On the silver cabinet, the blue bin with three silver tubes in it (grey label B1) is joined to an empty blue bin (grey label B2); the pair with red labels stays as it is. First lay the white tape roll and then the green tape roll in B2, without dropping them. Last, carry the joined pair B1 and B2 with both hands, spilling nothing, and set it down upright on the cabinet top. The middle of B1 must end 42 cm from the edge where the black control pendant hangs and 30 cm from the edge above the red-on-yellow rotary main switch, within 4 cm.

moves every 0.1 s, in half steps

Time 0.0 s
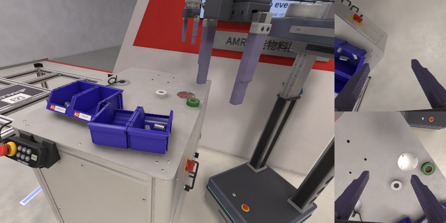C529 R526528476500600500543500410080e552465476 L522528319500600500543500410080e545465330

R502498500 L502498500
R491498491 L504498500
R477498476 L508498497
R457498460 L513498494
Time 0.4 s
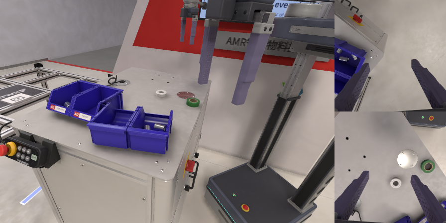C529 R523528472500600500543500410080e549465474 L523528319500600500543500410080e546465330

R442498448 L517498494
R435498439 L519498494
R433498437 L519498494
R433498437 L521498494
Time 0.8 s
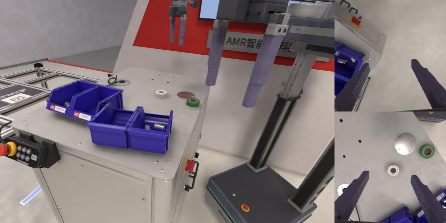C529 R509528460500600500543500410080e536465464 L527528318500600500543500410080e549465329

R433498439 L521498494
R442498446 L519498494
R453498457 L515498494
R473498473 L510498497
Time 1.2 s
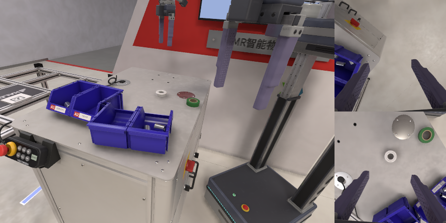C529 R497528449500600500543500410080e523465454 L530528316500600500543500410080e553465328

R489498489
hold
hold
hold
R502498500
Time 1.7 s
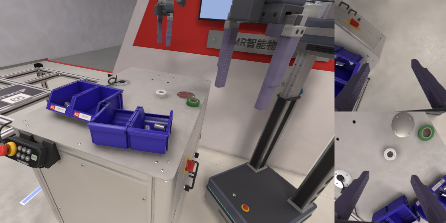C529 R496528448500600500543500410080e521465453 L531528316500600500543500410080e553465328

hold
R504498500
L504498502
hold
L502498500
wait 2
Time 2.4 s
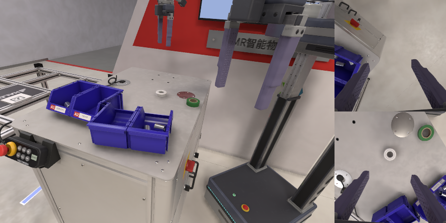C529 R497528448500600500543500410080e521465453 L531528317500600500543500410080e553465328

R502504502e500506500 L502504500e502506500
R502514502e500516500 L502514500e502516500
R502524500e500528500 L502524500e500528500
R502534500e500536500 L502534502e500536500
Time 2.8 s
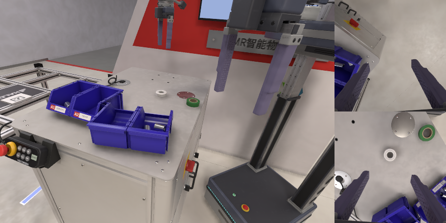C529 R497531448500600500543500410080e521468453 L531531316500600500543500410080e553468328

R502544500e500542500 L502544502e500542500
R500554500e500546500 L502554500e500546500
R500558500e500544500 L500558500e500544498
R502554500e500544500 L500554500e500544500
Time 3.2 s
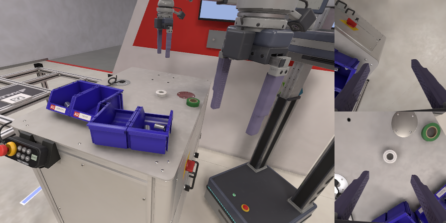C529 R497541448500600500543500410080e521478453 L531541316500600500543500410080e553478328

R502556502e502544500 L502556502e500544500
R502556502e500546500 L502556500e502546500
R502558500e500544500 L502558500e500544500
R502556500e500544500 L502556500e500544500
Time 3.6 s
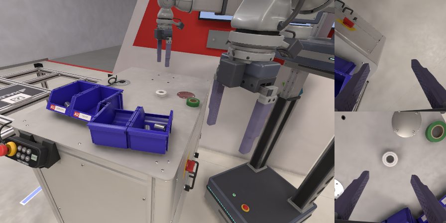C529 R497551448500600500543500410080e521488453 L531551317500600500543500410080e553488328

R502556500e500546500 L502556500e500546500
R502556500e500544500 L502556500e500544500
R502554500e500544500 L502554500e500544500
R502556500e500546500 L502556502e500546500
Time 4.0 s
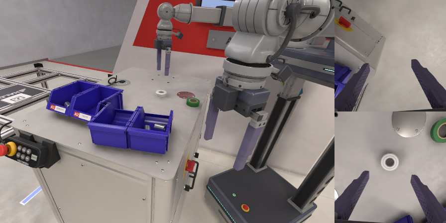C529 R497561448500600500543500410080e522498453 L531561316500600500543500410080e553498328

R500556500e500544500 L500556502e500544500
R500556500e500544500 L500556500e500544500
R502554502e500544500 L502554500e500544498
R502556502e502546500 L502556500e502546500
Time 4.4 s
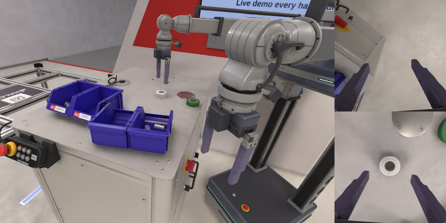C529 R497571448500600500543500410080e521508453 L531571317500600500543500410080e553508328

R502554500e500544500 L502554500e500544500
R502552500e500544500 L502552500e500544500
R502544500e500544500 L502544500e500544500
R500534500e500536500 L500534500e500536500
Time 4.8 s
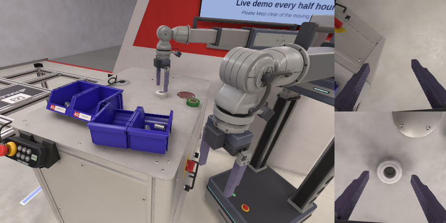C529 R497581448500600500543500410080e522518453 L531581316500600500543500410080e553518328

R500518500e500520500 L500518502e500520500
hold
hold
L502496500
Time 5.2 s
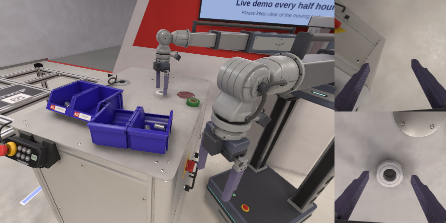C529 R497583448500600500543500410080e521520453 L531583317500600500543500410080e553520328

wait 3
L502498500
R502500502 L502500500
R502502502 L502502500
R502504500 L500504500
R502506500 L500506500
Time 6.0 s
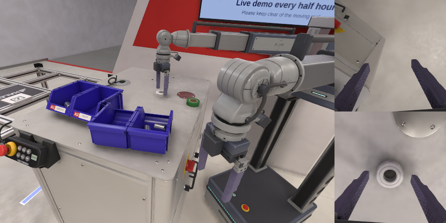C529 R497584448500600500543500410080e521521453 L531584317500600500543500410080e553521328

R502508500 L502508500
R500508500 L502508502
R500506500 L502506502
R502506500 L500506500
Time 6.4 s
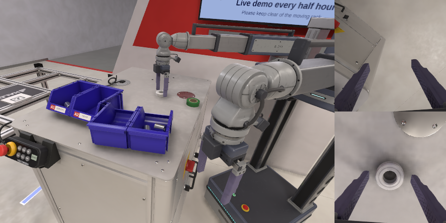C529 R497586448500600500543500410080e521523453 L531586317500600500543500410080e553523328

R502506500 L502506500
R502504500 L502504500
R500502500 L502502500
R502502500 L500502500
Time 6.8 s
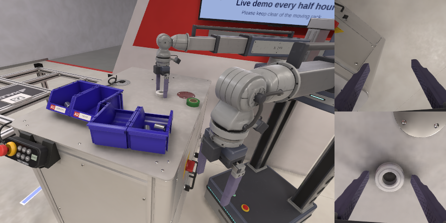C529 R497587448500600500543500410080e521525453 L531587317500600500543500410080e553525328

hold
hold
hold
R500496502500500500462
hold
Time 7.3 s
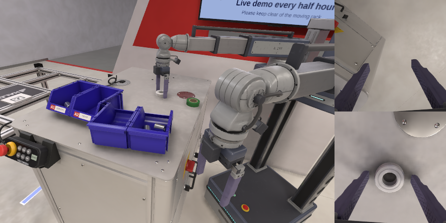C529 R497588448500600500543500410080e521525453 L531588317500600500543500410080e553525328

hold
R502498500
hold
hold
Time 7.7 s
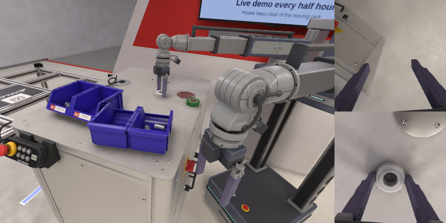C529 R497588448500600500543500410055e521525453 L531588317500600500543500410080e553525328

hold
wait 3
R502496500 L502496500
R502488500e500490500 L502488500e502490500
R502474500e500476500 L502474500e502476500
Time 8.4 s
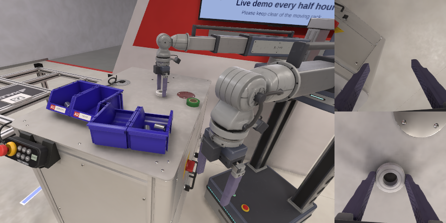C529 R497587448500600500543500410054e521524453 L531587317500600500543500410080e553524328

R500458500e500464500 L502458500e500464500
R500444500e500456500 L502444502e500456500
R502438502e500454500 L502438502e500454500
R502440502e502456502 L500440500e500456500
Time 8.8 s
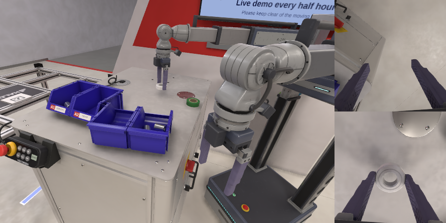C529 R497577448500600500543500410054e521515453 L531577317500600500543500410080e553515328

R502438500e500456500 L500438500e500456498
R502438500e500456500 L502438500e500456500
R502440500e500456500 L502440500e502456500
R502444500e500456500 L502444500e500456500
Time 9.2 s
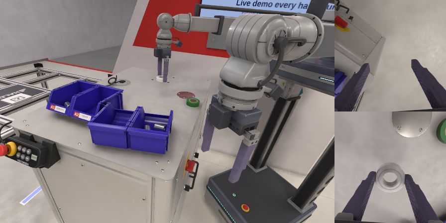C529 R497567448500600500543500410054e521505453 L531567316500600500543500410080e553505328

R500452500e500456500 L502452500e500456500
R500468500e500470500 L502468502e500470500
hold
hold
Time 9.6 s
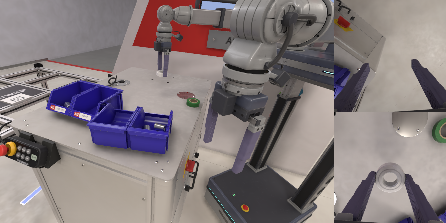C529 R497562448500600500543500410054e521499453 L531562317500600500543500410080e553499328

L500500500
hold
hold
R494498479500496500500 L502498500
R483498452500492500500
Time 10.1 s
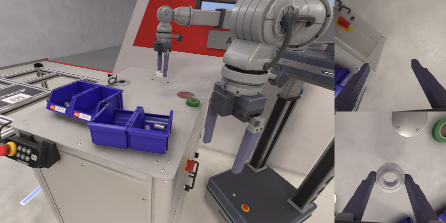C529 R496562447500600500544500410054e521499451 L531562317500600500543500410080e553499328

R472498425500490500500
R466498407500488502500
R463498400500486502500
R462498398500484500500
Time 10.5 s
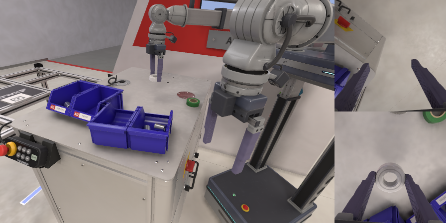C529 R489562428500600501552501414054e513499435 L531562317500600500543500410080e553499328

R463498400498484500500
R463498400498486500500
R463498400498486500500
R465498399500486500500
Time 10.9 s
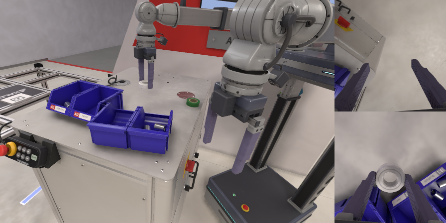C529 R480562407500600500561500421054e504499416 L531562317500600500543500410080e553499328

R463498400500486500500
R463498400500486500500
R463498400498486502500
R465498401498486502500
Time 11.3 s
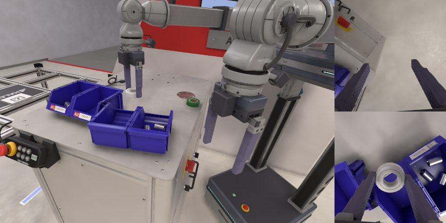C529 R472562385500600500569500428054e495499396 L531562316500600500543500410080e553499328

R469498417498488500500
R477498440500490500500
R491496469
R499496490
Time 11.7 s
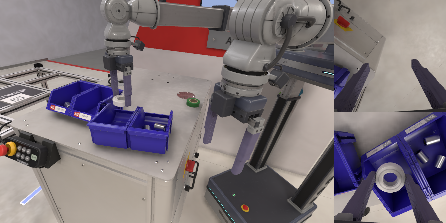C529 R467562371500600500574500433054e489499384 L531562316500600500543500410080e553499328

hold
hold
hold
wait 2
R502496504
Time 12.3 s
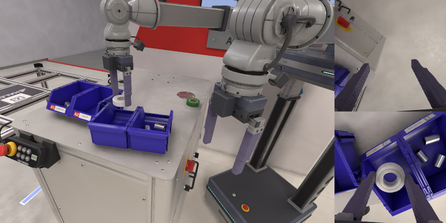C529 R467562371500600500574500432054e489499384 L531562316500600500543500410080e553499328

hold
hold
hold
R502500502 L502500502
R502512502e500516500 L502512502e500516500
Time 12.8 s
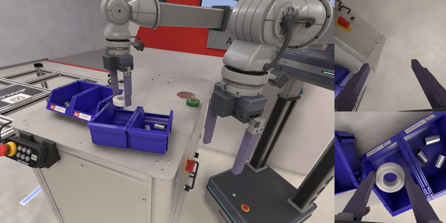C529 R467562372500600500574500432054e489499384 L531562316500600500543500410080e553499328

R502528500e498532500 L502528502e500532500
R500544500e498542500 L502544500e500542498
R500554500e498546500 L502554500e500546498
R502556502e500546500 L502556500e500546500
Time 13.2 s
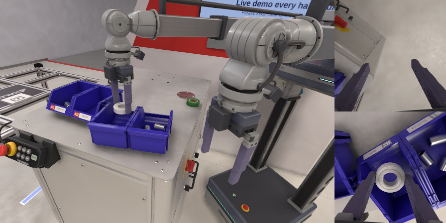C529 R467570372500600500574500432054e489508384 L531570316500600500543500410080e553508328

R502554502e500544500 L502556502e500544500
R502554502e500544500 L502554502e500544500
R502554502e500544500 L500554502e500544500
R502548502e500544500 L500548502e500544500
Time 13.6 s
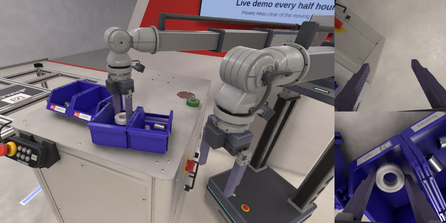C529 R467580372500600500574500432054e489517384 L531580316500600500543500410080e553517328

R502534500e500538500 L502534502e500538500
hold
hold
L500496500
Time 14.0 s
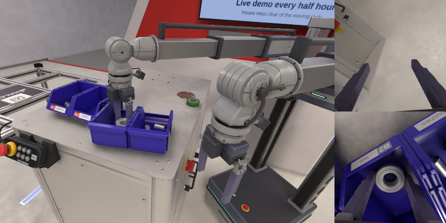C529 R467585372500600500574500432054e489522384 L531585317500600500543500410080e553522328

hold
hold
R502496502500500500514
R502498502500500500506
hold
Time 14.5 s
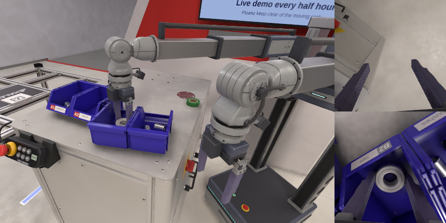C529 R467585372500600500574500432059e489522384 L531585316500600500543500410080e553522328

hold
hold
hold
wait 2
R502496502
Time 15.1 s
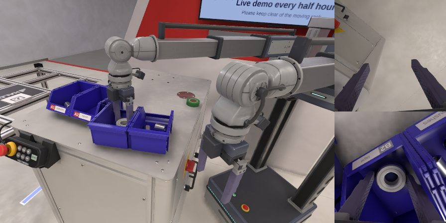C529 R467585372500600500574500432060e489522384 L531585316500600500543500410080e553522328

R502486502e500490500 L502486502e500490500
R500470502e500472500 L502470502e500472500
R500452500e498460500 L502452502e500460500
R502442502e500454500 L502442500e500454498
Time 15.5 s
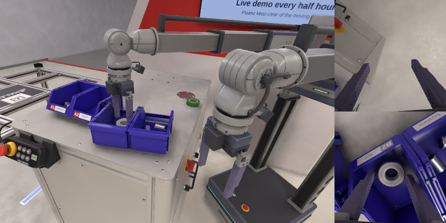C529 R467579372500600500574500432060e489517384 L531579317500600500543500410080e553517328

R502436502e500454500 L502436500e500454498
R502440502e500454500 L502440500e500454500
R502438500e500456500 L502438502e500456500
R502438500e500456500 L500438502e500456500
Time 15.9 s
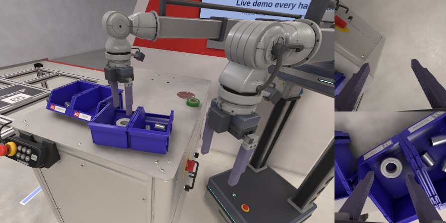C529 R467569372500600500574500432060e489507384 L531569316500600500543500410080e553507328

R502446500e500454500 L500446502e500454500
R502460502e500464500 L502460502e500464500
hold
hold
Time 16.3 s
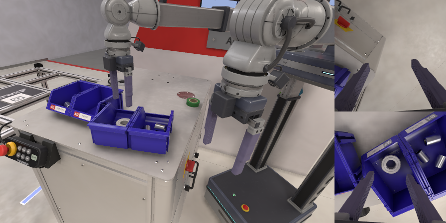C529 R467563372500600500574500432060e489500384 L531563317500600500543500410080e553500328

hold
hold
hold
R520496514498500500472
R542496530
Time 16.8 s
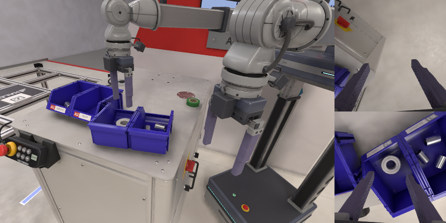C529 R468563372500600500574500432060e490500385 L531563316500600500543500410080e553500328

R566496547496500502500
R579496556496502504500
R585496561496502504500
R583496561
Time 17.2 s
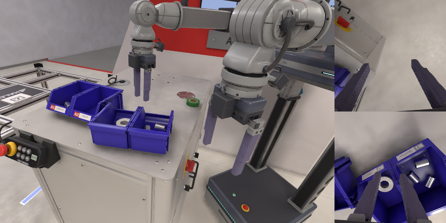C529 R483563383497600497573500432032e507500397 L531563317500600500543500410080e553500328

R585496563496500502500
R583496563496500502500
R585496563496502502500
R583496561496502502500
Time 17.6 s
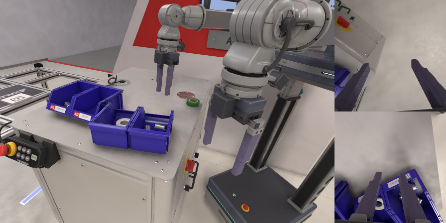C529 R501563397495600495573500431032e526500411 L531563317500600500543500410080e553500328

R583496559
R583496559498500502500
R585496561496502504500
R585496563
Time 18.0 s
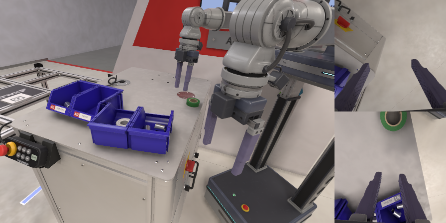C529 R519563409493599492572500431032e546500425 L531563317500600500543500410080e553500328

R585496563496500502500
R581496557496500502500
R566496549498502502500
R550498537
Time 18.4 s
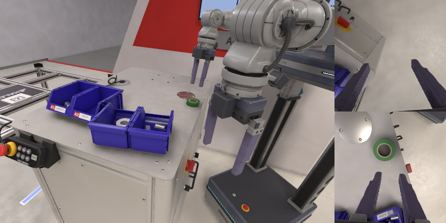C529 R535562421491599490572500430032e564500438 L531563317500600500543500410080e553500328

R528498521500500500500
L500498500
hold
hold
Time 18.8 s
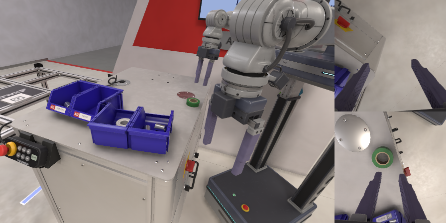C529 R539562424491599490572500430032e568500440 L531563317500600500543500410080e553500328

hold
hold
R502502500 L502502500
R500514500e502516500 L500514500e500516500
R500532500e502532500 L500532500e500532500
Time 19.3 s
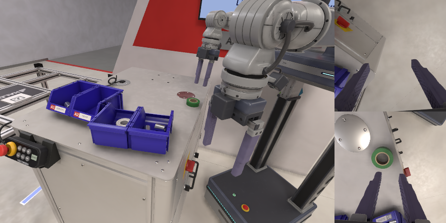C529 R539563424491599490572500430032e568501440 L531564317500600500543500410080e553501328

R500546502e500544500 L500546500e500544500
R502556502e500546498 L502556502e502546500
R502558500e500546498 L502558502e502546500
R500554500e500544498 L500554500e500544500
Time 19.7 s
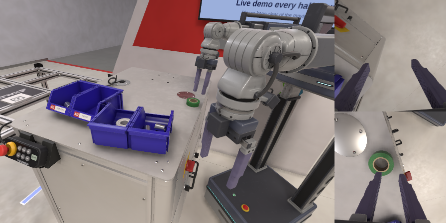C529 R539573424491599490572500430032e567511440 L531574317500600500543500410080e553511328

R500554500498500502500e500544500 L500554500e500544498
R500546500e504546502 L500546500e500546500
R502530500e504532502 L502530502e502532500
hold
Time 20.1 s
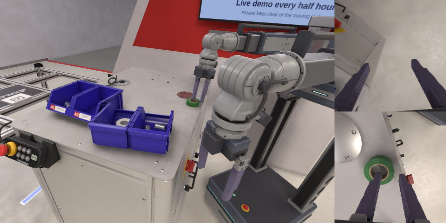C529 R539582424490599490572500430032e568520440 L531583317500600500543500410080e553520328

hold
L500496500
hold
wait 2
R500500502 L502500500
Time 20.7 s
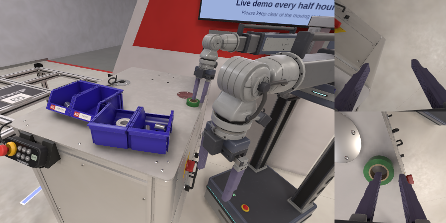C529 R539582424490599490572500430032e568520440 L531583317500600500543500410080e553520328

R500502502 L502502500
R500504500 L502504500
R502504500 L500504502
R502506500 L500506502
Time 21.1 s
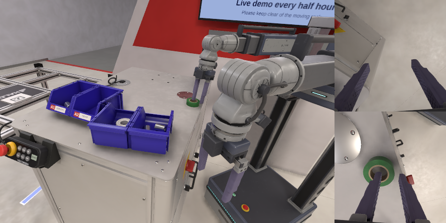C529 R539583424490599490572500430032e568521440 L531584317500600500543500410080e553521328

R502506500 L500506500
R500508500 L502508500
R500508500 L502508500
R500508502 L500508500
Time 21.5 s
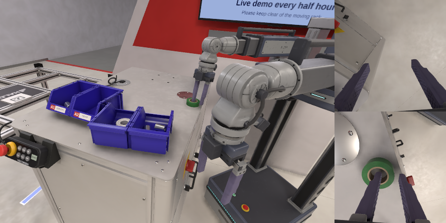C529 R539585424490599490572500430032e568523440 L531586317500600500543500410080e553523328

R502506502 L500506500
R502506500 L500506500
R500504500 L502504502
R500504500 L502502502
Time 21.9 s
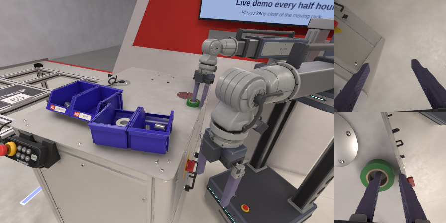C529 R539587424490599490572500430032e568525440 L531588317500600500543500410080e553525328

L500500500
L500500500
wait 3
R500498502500500500473
hold
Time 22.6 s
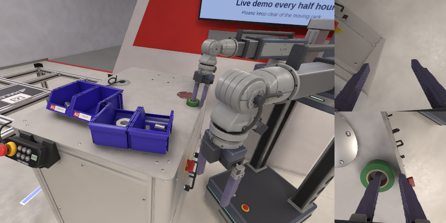C529 R539587424490599490572500430032e568525440 L531588317500600500543500410080e553525328

hold
R502498500
hold
hold
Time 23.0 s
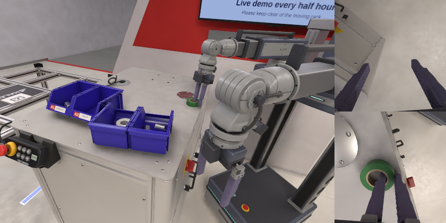C529 R539587424490599490572500430015e568525440 L531588317500600500543500410080e553525328

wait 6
R500498500
R500498498
hold
hold
hold
R502496502 L500496500
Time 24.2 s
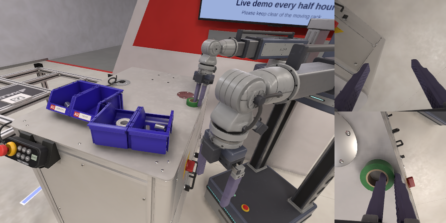C529 R539587424490599490572500430014e568525440 L531588317500600500543500410080e553525328

R502486502e500488500 L500486500e500488500
R500470500e500472500 L502470500e502472500
R500454500e500460500 L502454502e502460500
R502444500e502454502 L502442502e500454500
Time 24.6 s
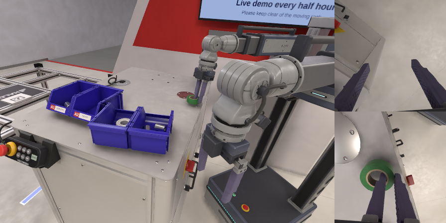C529 R539582424490599490572500430014e568520440 L531583316500600500543500410080e553520328

R502438500e504454504 L500438500e500454500
R500440500e502456502 L500440500e500456498
R500442502e500454500 L500440500e500454500
R500442502e500456500 L502442500e502456500
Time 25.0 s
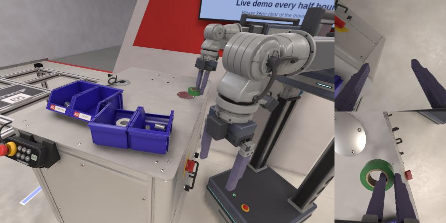C529 R539572424490599489572500430014e568510440 L531573317500600500543500410080e553510328

R502440500e502456500 L502440500e502456500
R502446500e500456498 L502444502e500456500
R502456500e498458496 L500454502e500458500
R500474500e498476498 Le500476500
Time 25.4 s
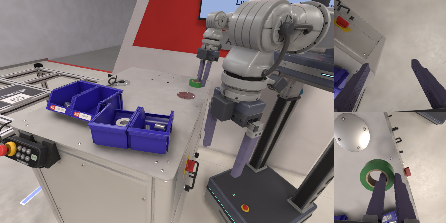C529 R539562424490599490572500430014e568500440 L531563317500600500543500410080e553500328

hold
L500500500
hold
hold
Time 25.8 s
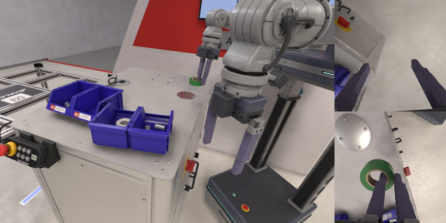C529 R539562424490599490572500430014e568500440 L531562317500600500543500410080e553500328

R484496486
R466498466500498500500
R446498446
R432498433500496500500
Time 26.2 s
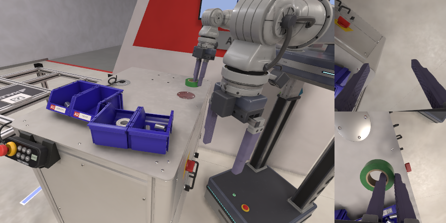C529 R532562417491599490572500431014e561499434 L531562317500600500543500410080e553499328

R426498428
R425498426500496502500
R428498428500496502500
R428498428
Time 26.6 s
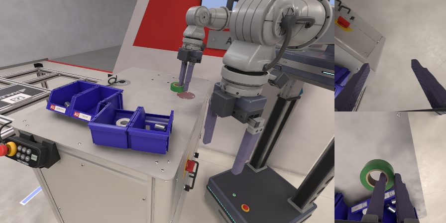C529 R516562401491599490574500433014e544499419 L531562317500600500543500410080e553499328

R428498428498498500500
R428498428498496500500
R428498428500496500500
R428498428500496502500
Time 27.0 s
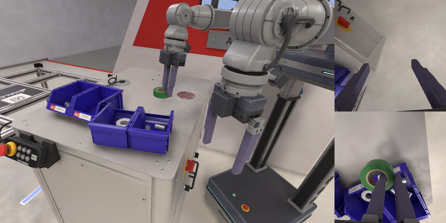C529 R500562386491599490576500435014e528499405 L531562317500600500543500410080e553499328

R426498428500496502500
R428498430
R428498428498496500500
R430498427498496500500
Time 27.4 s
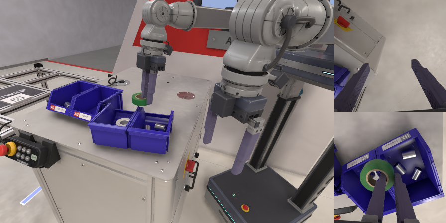C529 R484562370491599490577500437014e511499390 L531562316500600500543500410080e553499328

R428498428500496500500
R430498431
R441496442500498502500
R457496456498498502500
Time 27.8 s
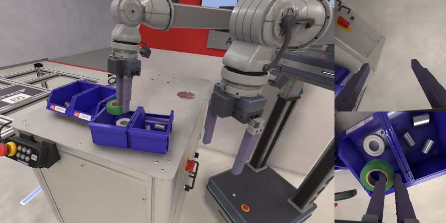C529 R471562357492599490579500438014e496499376 L531562316500600500543500410080e553499328

R479496478
R495496494
R502496502
hold
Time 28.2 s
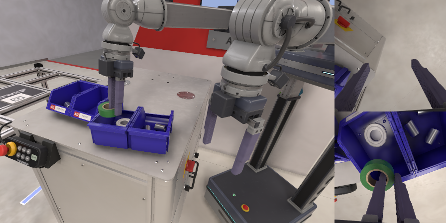C529 R467562353491599489579500439014e493499373 L531562316500600500543500410080e553499328

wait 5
R502502502 L502502502
R502512502e500516500 L502514502e502516500
R502528502e500532500 L502528502e502532500
R502544502e498540498 L502544502e500540500
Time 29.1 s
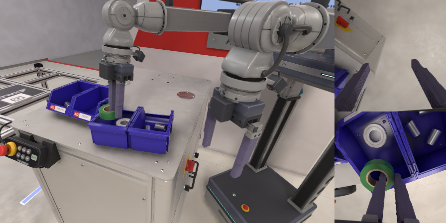C529 R467565353491599489579500439014e493503373 L531566317500600500543500410080e553503328

R502554502e496546496 L502556500e500546500
R502556502e496546496 L502556500e500546498
R502556502e498544496 L502556502e500544500
R502554502e498546498 L502554502e500546500
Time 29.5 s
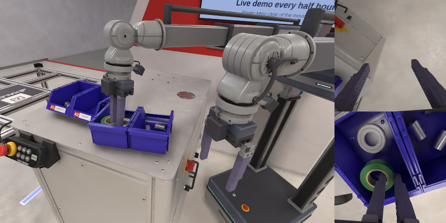C529 R467575353492599490579500439014e493513373 L531576316500600500543500410080e553513328

R500554500e498544498 L500554502e500544500
R500546500e500544500 L500546502e500544500
R502532502e502536502 L502532502e500536500
R502512502
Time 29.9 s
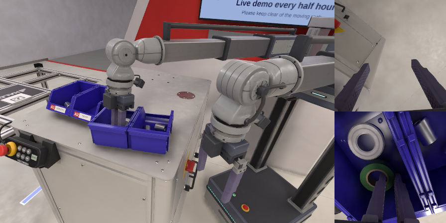C529 R467585353491599489579500439014e493522373 L531585317500600500543500410080e553522328

hold
L500496500
hold
R502496502
R502496502500500500514
R502496502500500500509
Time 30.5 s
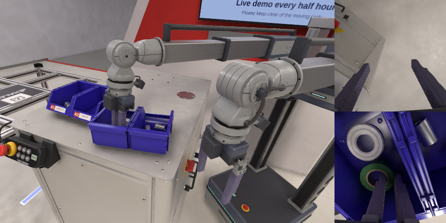C529 R467585353491599489579500439014e493522373 L531585316500600500543500410080e553522328

hold
hold
hold
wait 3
R502494502 L502494502
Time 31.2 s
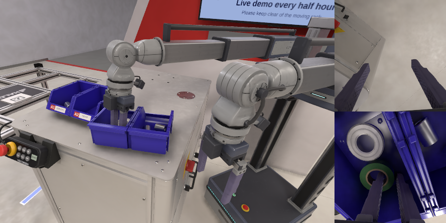C529 R467585353491599489579500439023e493522373 L531585316500600500543500410080e553522328

R502484502e500486500 L502484502e500486500
R502468502e500472500 L502468502e500472500
R502452502e500460500 L502452502e500460500
R502440502e502454502 L502442502e500454498
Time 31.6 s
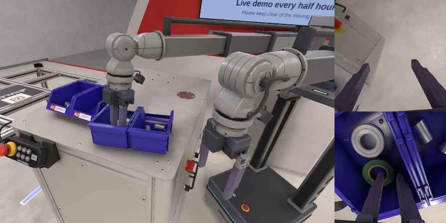C529 R467579353491599489579500439023e493517373 L531580316500600500543500410080e553517328

R502436500e502454502 L500436500e500454498
R502440500e500456500 L500440500e500456498
R500440500e500454500 L502440502e500454500
R500442502e498454500 L502440502e502454500
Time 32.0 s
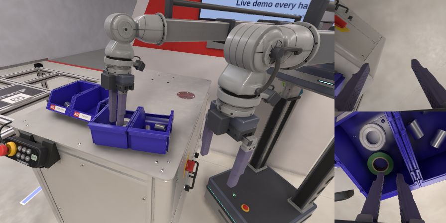C529 R467569353491599488579500439023e494507374 L531570316500600500543500410080e553507328

R502450502e498456498 L502450502e500456500
R502466502e498468496 L502464502e500468500
L502486502
hold
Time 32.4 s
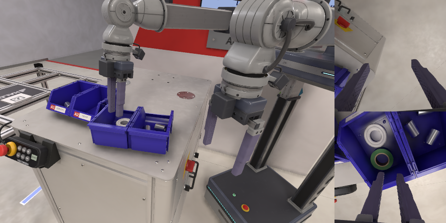C529 R467562353491599489579500439023e493500373 L531563317500600500543500410080e553500328

hold
hold
hold
R505496508498494502513 L487496506498506504460
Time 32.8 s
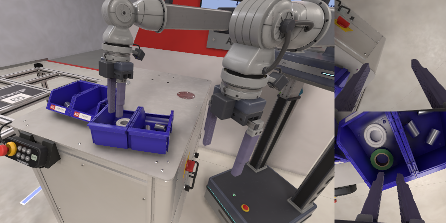C529 R467563353491599489579500439023e493500373 L531563317500600500543500410080e553500328

R509496513496486502500 L471496513497514508460
R514494519492478505500 L454496523495522513460
R516492520491474505500 L445494528494528517500
R521492522491472505500 L437492535494530519500
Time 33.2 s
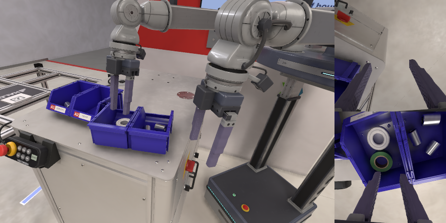C529 R469562357491598482588500453036e496500380 L520563321490599497526500403068e550500333

R523492522491472505500 L436492539496530519464
R525490521489474505500 L436490543498530518500
R528490521488472503500 L437488549498532520500
R531490523488472503500 L439486553498532520500
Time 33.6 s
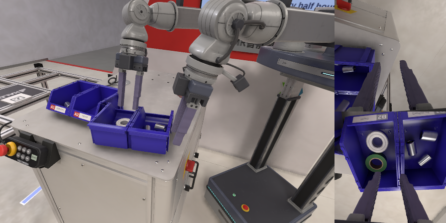C529 R475561361492596473596500472036e501500389 L506562331476597499504500400036e545500340

R531490523490474503500 L442486557500530520500
R528492519492478501500 L451486550502524516500
R524492513494482501500 L464490538501518512500
R515494506496490500500 L480492522
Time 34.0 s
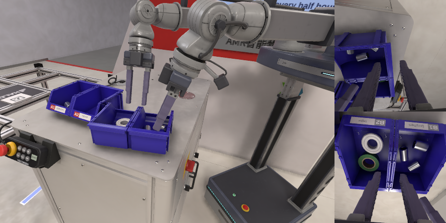C529 R480560364495594466599500487036e505500397 L496560340467594504487500401036e541500346

hold
L502496500500500502500
hold
L502498500
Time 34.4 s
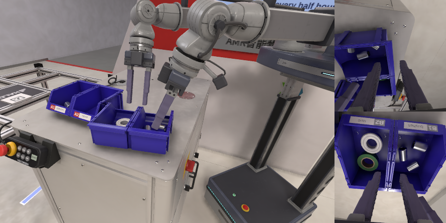C529 R480560364496594466599500487036e505500397 L496560341466594505487500401036e541500346

R502506502e500510502 L502506502e500510500
R502520502e500522502 L502520502e500522500
R502528502e500530502 L502528500e500530500
R500522500e500524502 L502522500e500524500
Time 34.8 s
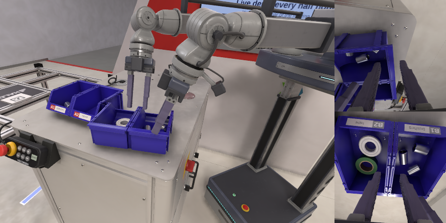C529 R480564364496594466599500487036e505504397 L496564341466594505487500401036e541504346

hold
hold
hold
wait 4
R502498502 L502500500
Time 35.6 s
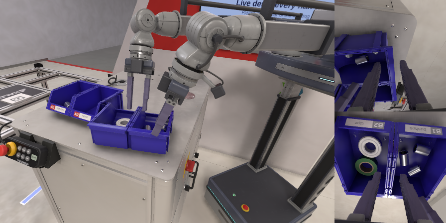C529 R480565364496594466599500487036e505506397 L496565341466594505487500401036e541506346

R502500502 L502502500
R502502502 L502502502
R502502500 L502504502
R502504500 L502504502
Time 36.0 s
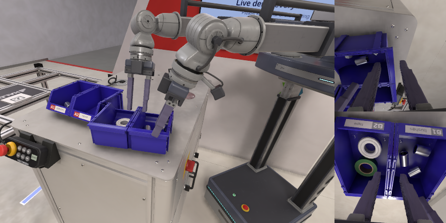C529 R480566364496594466599500487036e505507397 L496566341466594505487500401036e541507346

R502504500 L502506500
R502506502 L500506500
R502506502 L502506500
R502506502 L502506502
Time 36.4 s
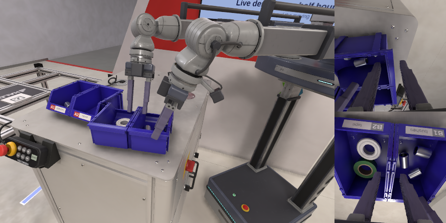C529 R480568364496594466599500487036e505508397 L496568341466594505487500401036e541508346

R502506500 L502508502
R502508500 L502508502
R502508500 L502508500
R502506502 L502508500
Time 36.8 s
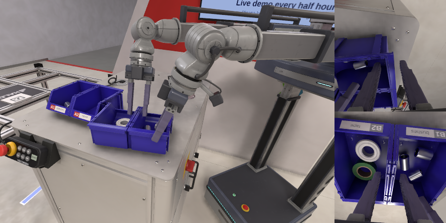C529 R480570364496594466599500487036e505511397 L496570341466594505487500401036e542511346

R502506502 L502506500
R502506502 L502506502
R502504500 L500506502
R502504500 L500504500
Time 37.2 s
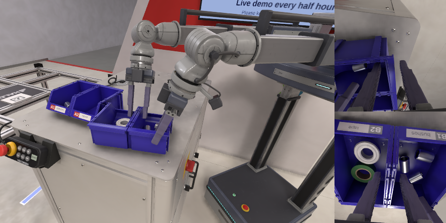C529 R480572364496594466599500487036e505513397 L496572341466594505487500401036e541513346

R500502500 L502504500
R502502502
R502500502 L502502502
R502500500
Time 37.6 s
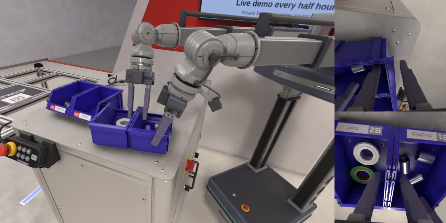C529 R480573364496594466599500487036e505514397 L496573341466594505487500401036e541514346

hold
hold
hold
R502496502500500500479 L502498500500500500464
hold
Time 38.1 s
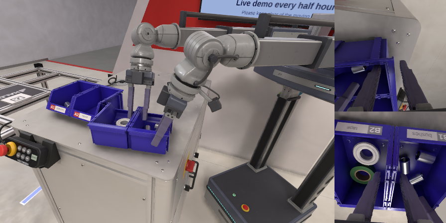C529 R480573364496594466599500487036e505514397 L496573341466594505487500401036e541514346

hold
hold
hold
hold
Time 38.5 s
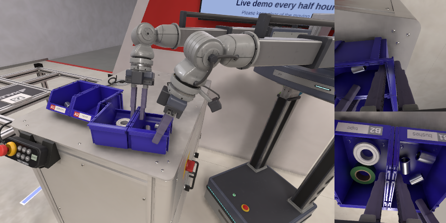C529 R480573364496594466599500487018e505514397 L496573341466594505487500401014e541514346

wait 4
R502494500 L502494502
R502482500e500486502 L502484502e500486500
R502466502e500470502 L502466502e500470500
R502450502e502458504 L502450502e502458500
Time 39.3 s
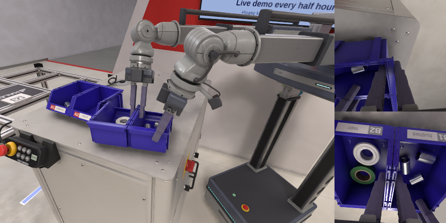C529 R480570364496594466599500487017e505511397 L496570340466594505487500401014e541511346

R504440502e503454508 L502440502e506454499
R502436502e503454510 L502436502e508454499
R502438502e501456508 L502438502e508456497
R502440502502500500500e500456504 L502440502e504456498
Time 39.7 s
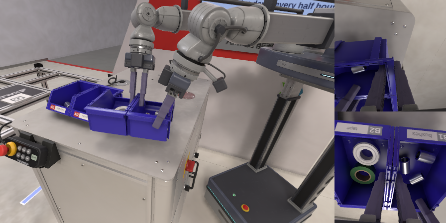C529 R480560364495594465599500487017e505501398 L496560341465594504487500401014e542501347

R502440500e500456504 L502440500e504456496
R502440500e498454502 L502440500e504454496
R504442502e498454502 L502442502502500498500e502454498
R504450502e498456498 L504448502e498456498
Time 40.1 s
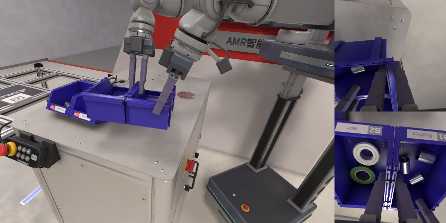C529 R480550364495594465599500487017e505491398 L496550341465594504487500401014e542491346

R504464502e498466496 L504462502e496466498
R502482500
hold
hold
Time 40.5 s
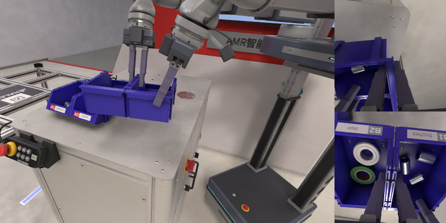C529 R480546364496594466599500487017e505486397 L496546340466594505487500401014e542486346

L502496502
hold
R503496506 L501494506500502500500
R500496518500504500500 L498496516500504500500
R496496535500506500500 L491496531500508500500
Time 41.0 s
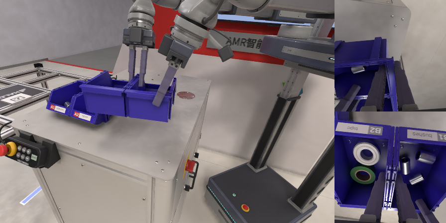C529 R479546366495594466599500486017e505486399 L495546342466594505486500401014e541486347

R492496555500510500500 L483496550500512500500
R488496574500514500500 L475496567500516500500
R484496594500518500500 L469496584500520500500
R483496604500522500500 L464496595500522500500
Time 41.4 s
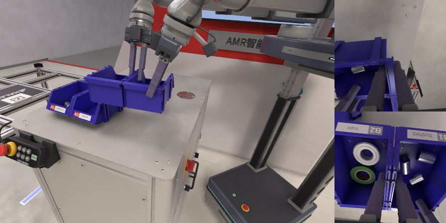C529 R476546380492594467597500476017e505486411 L490546355467594509476501403014e535486356

R482496609500522500500 L463496601500524500500
R482496609500522502500 L463496601500522500500
R482496609500522502500 L463496603500522500500
R484496608500522500500 L463496603500524500500
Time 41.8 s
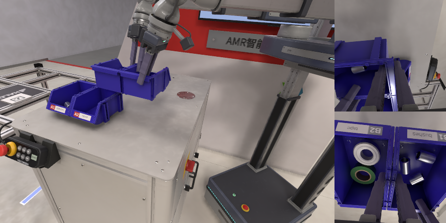C529 R472546403486594469592500460017e505486430 L481546376468594514460500408014e526486372

R484496608500522500500 L463496603500524500500
R484496606500522500500 L463496603500524500500
R484496606500522502500 L463496603500522500500
R483496604500522502500 L463496603500522500500
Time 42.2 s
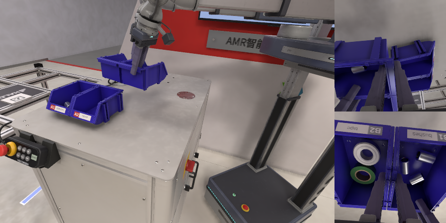C529 R468546426482594471584500446017e505486449 L473546398471594519446500416014e516486388

R485496604500522500500 L465496602500524500500
R485496600500522500500 L467496598500522500500
R488496588500518502500 L472496588500520500500
R490496572500514502500 L478496571500516502500
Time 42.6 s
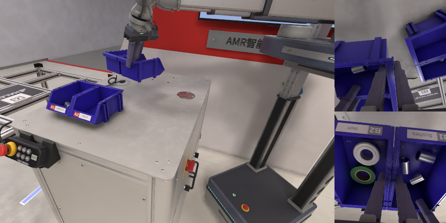C529 R465546448477594474575500434017e504486465 L465546419475594523434500425014e506486404

R495496549500510500500 L487496550500512500500
R497496530500508500500 L493496531500508500500
R499496512 L499496512
L502496504
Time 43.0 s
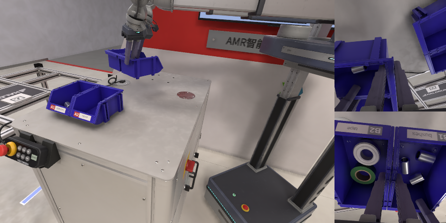C529 R463546456476594475571500430017e504486472 L462546427476594524430500429014e503486410

hold
hold
R504498498 L504498498
R504506498e502512498 L504506498e500512500
R504520498e502526498 L504520498e500526500
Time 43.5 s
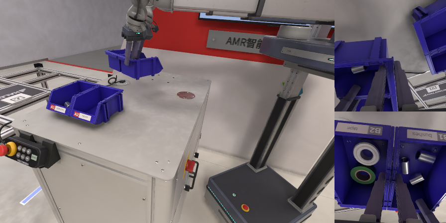C529 R463547456476594476571500430017e504487472 L462547427476594524430500429014e503487410

R502536498e500538496 L504536498e498538500
R502550498e495544494 L504550498500502500500e496544502
R502556498e495546492 L504556500e494546505
R504552498e497544494 L504554500e496544504
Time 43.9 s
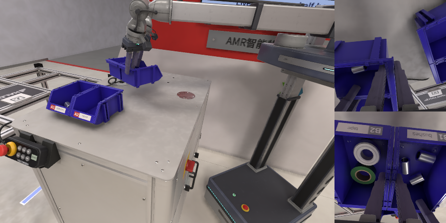C529 R463557456477594476571499430018e503496471 L462557427477594524430501429014e502496410

R504552498e500544496 L506552499e500544504
R504552498e500544496 L506552499e500544504
R502552498e500544496 L504552500e498544504
R502550500e500544498 L504552500e500544504
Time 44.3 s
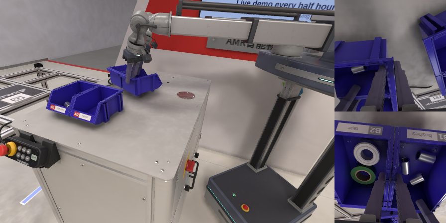C529 R463567455477594476571499430017e503506471 L462567427477594524430501429014e502506410

R502546500e504544500 L504546500e502544502
R502534500e506540503 L504534500e506540499
R502516498e504522502 L504516500e504522500
hold
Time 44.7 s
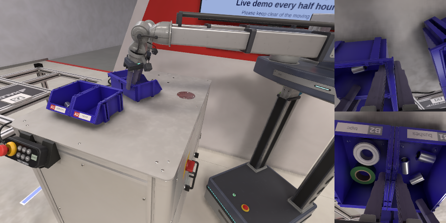C529 R463573455476594476571500430018e503514471 L462573427476594525429500429014e502514410

hold
hold
L502496500500500500500
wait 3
R502496500500500500518 L502496500500502500522
L502498500500500500500
hold
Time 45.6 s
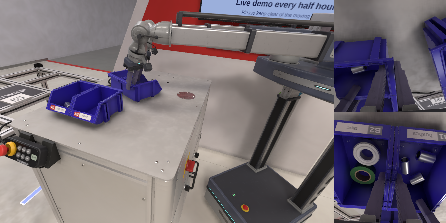C529 R463573455476594476571500430021e504514471 L462573427476594524430500429015e503514410

hold
hold
L502496498
hold
hold
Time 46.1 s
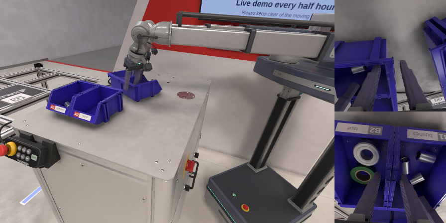C529 R463573456476594475571500430035e504514472 L462573427476594525430500429036e503514410

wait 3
L504496498
hold
hold
L502496498
R502492498 L502492498
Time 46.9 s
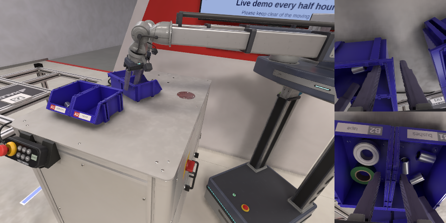C529 R463573456476594475571500430035e504514472 L462573427476594525430500429036e503514410

R502480498e502484498 L502482498e498484500
R504466498e502470500 L502466500e500470500
R504450500e504460502 L502452500e502460498
R502440500e507454505 L504440500e506454495
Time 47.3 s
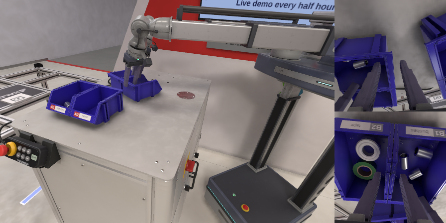C529 R463567455476594475571500430035e504508471 L462567426476594525430500429036e503508409

R502438500e507454505 L504438500e506454495
R502440498e506454501 L502440500e504454498
R502442498e504456500 L502442500e500456498
R502440500e504454500 L502442498e500454498
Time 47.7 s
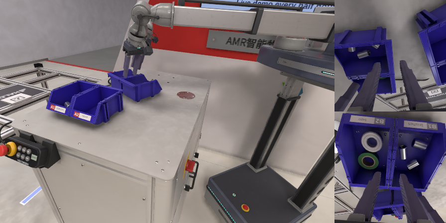C529 R463557455475593474571500430035e504498472 L462557427475593526430500429036e503498409

R504440500e504454502 L502440498e502454498
R504442500e504456500 L502444500e500456500
R502450498e498456496 L504452500e496456504
R502466498e495466494 L504466500e494466505
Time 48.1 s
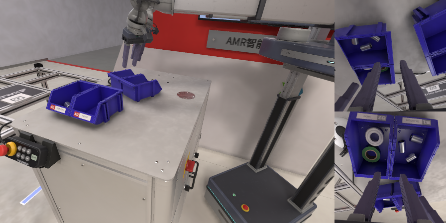C529 R463547456476594475571500430035e504488472 L462547426475594525430500429036e503488409

hold
hold
hold
hold
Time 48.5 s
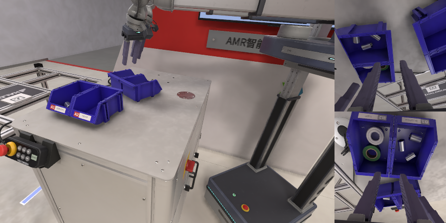C529 R463546455476594476571500430035e503487471 L462546427476594524430500429036e503487410

hold
hold
hold
hold
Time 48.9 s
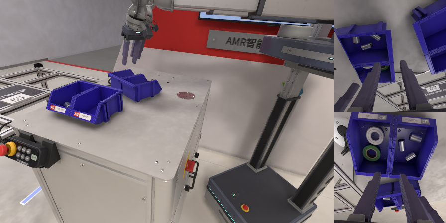C529 R463546455476594476571500430035e503487471 L462546426476594524430500429036e503487410

hold
hold
hold
hold
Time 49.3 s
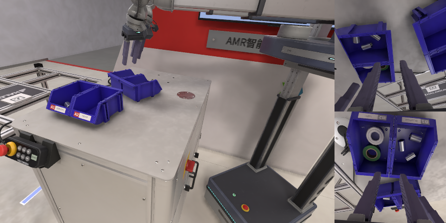C529 R463546455476594476571500430035e503487471 L462546426476594524430500429036e503487410

done
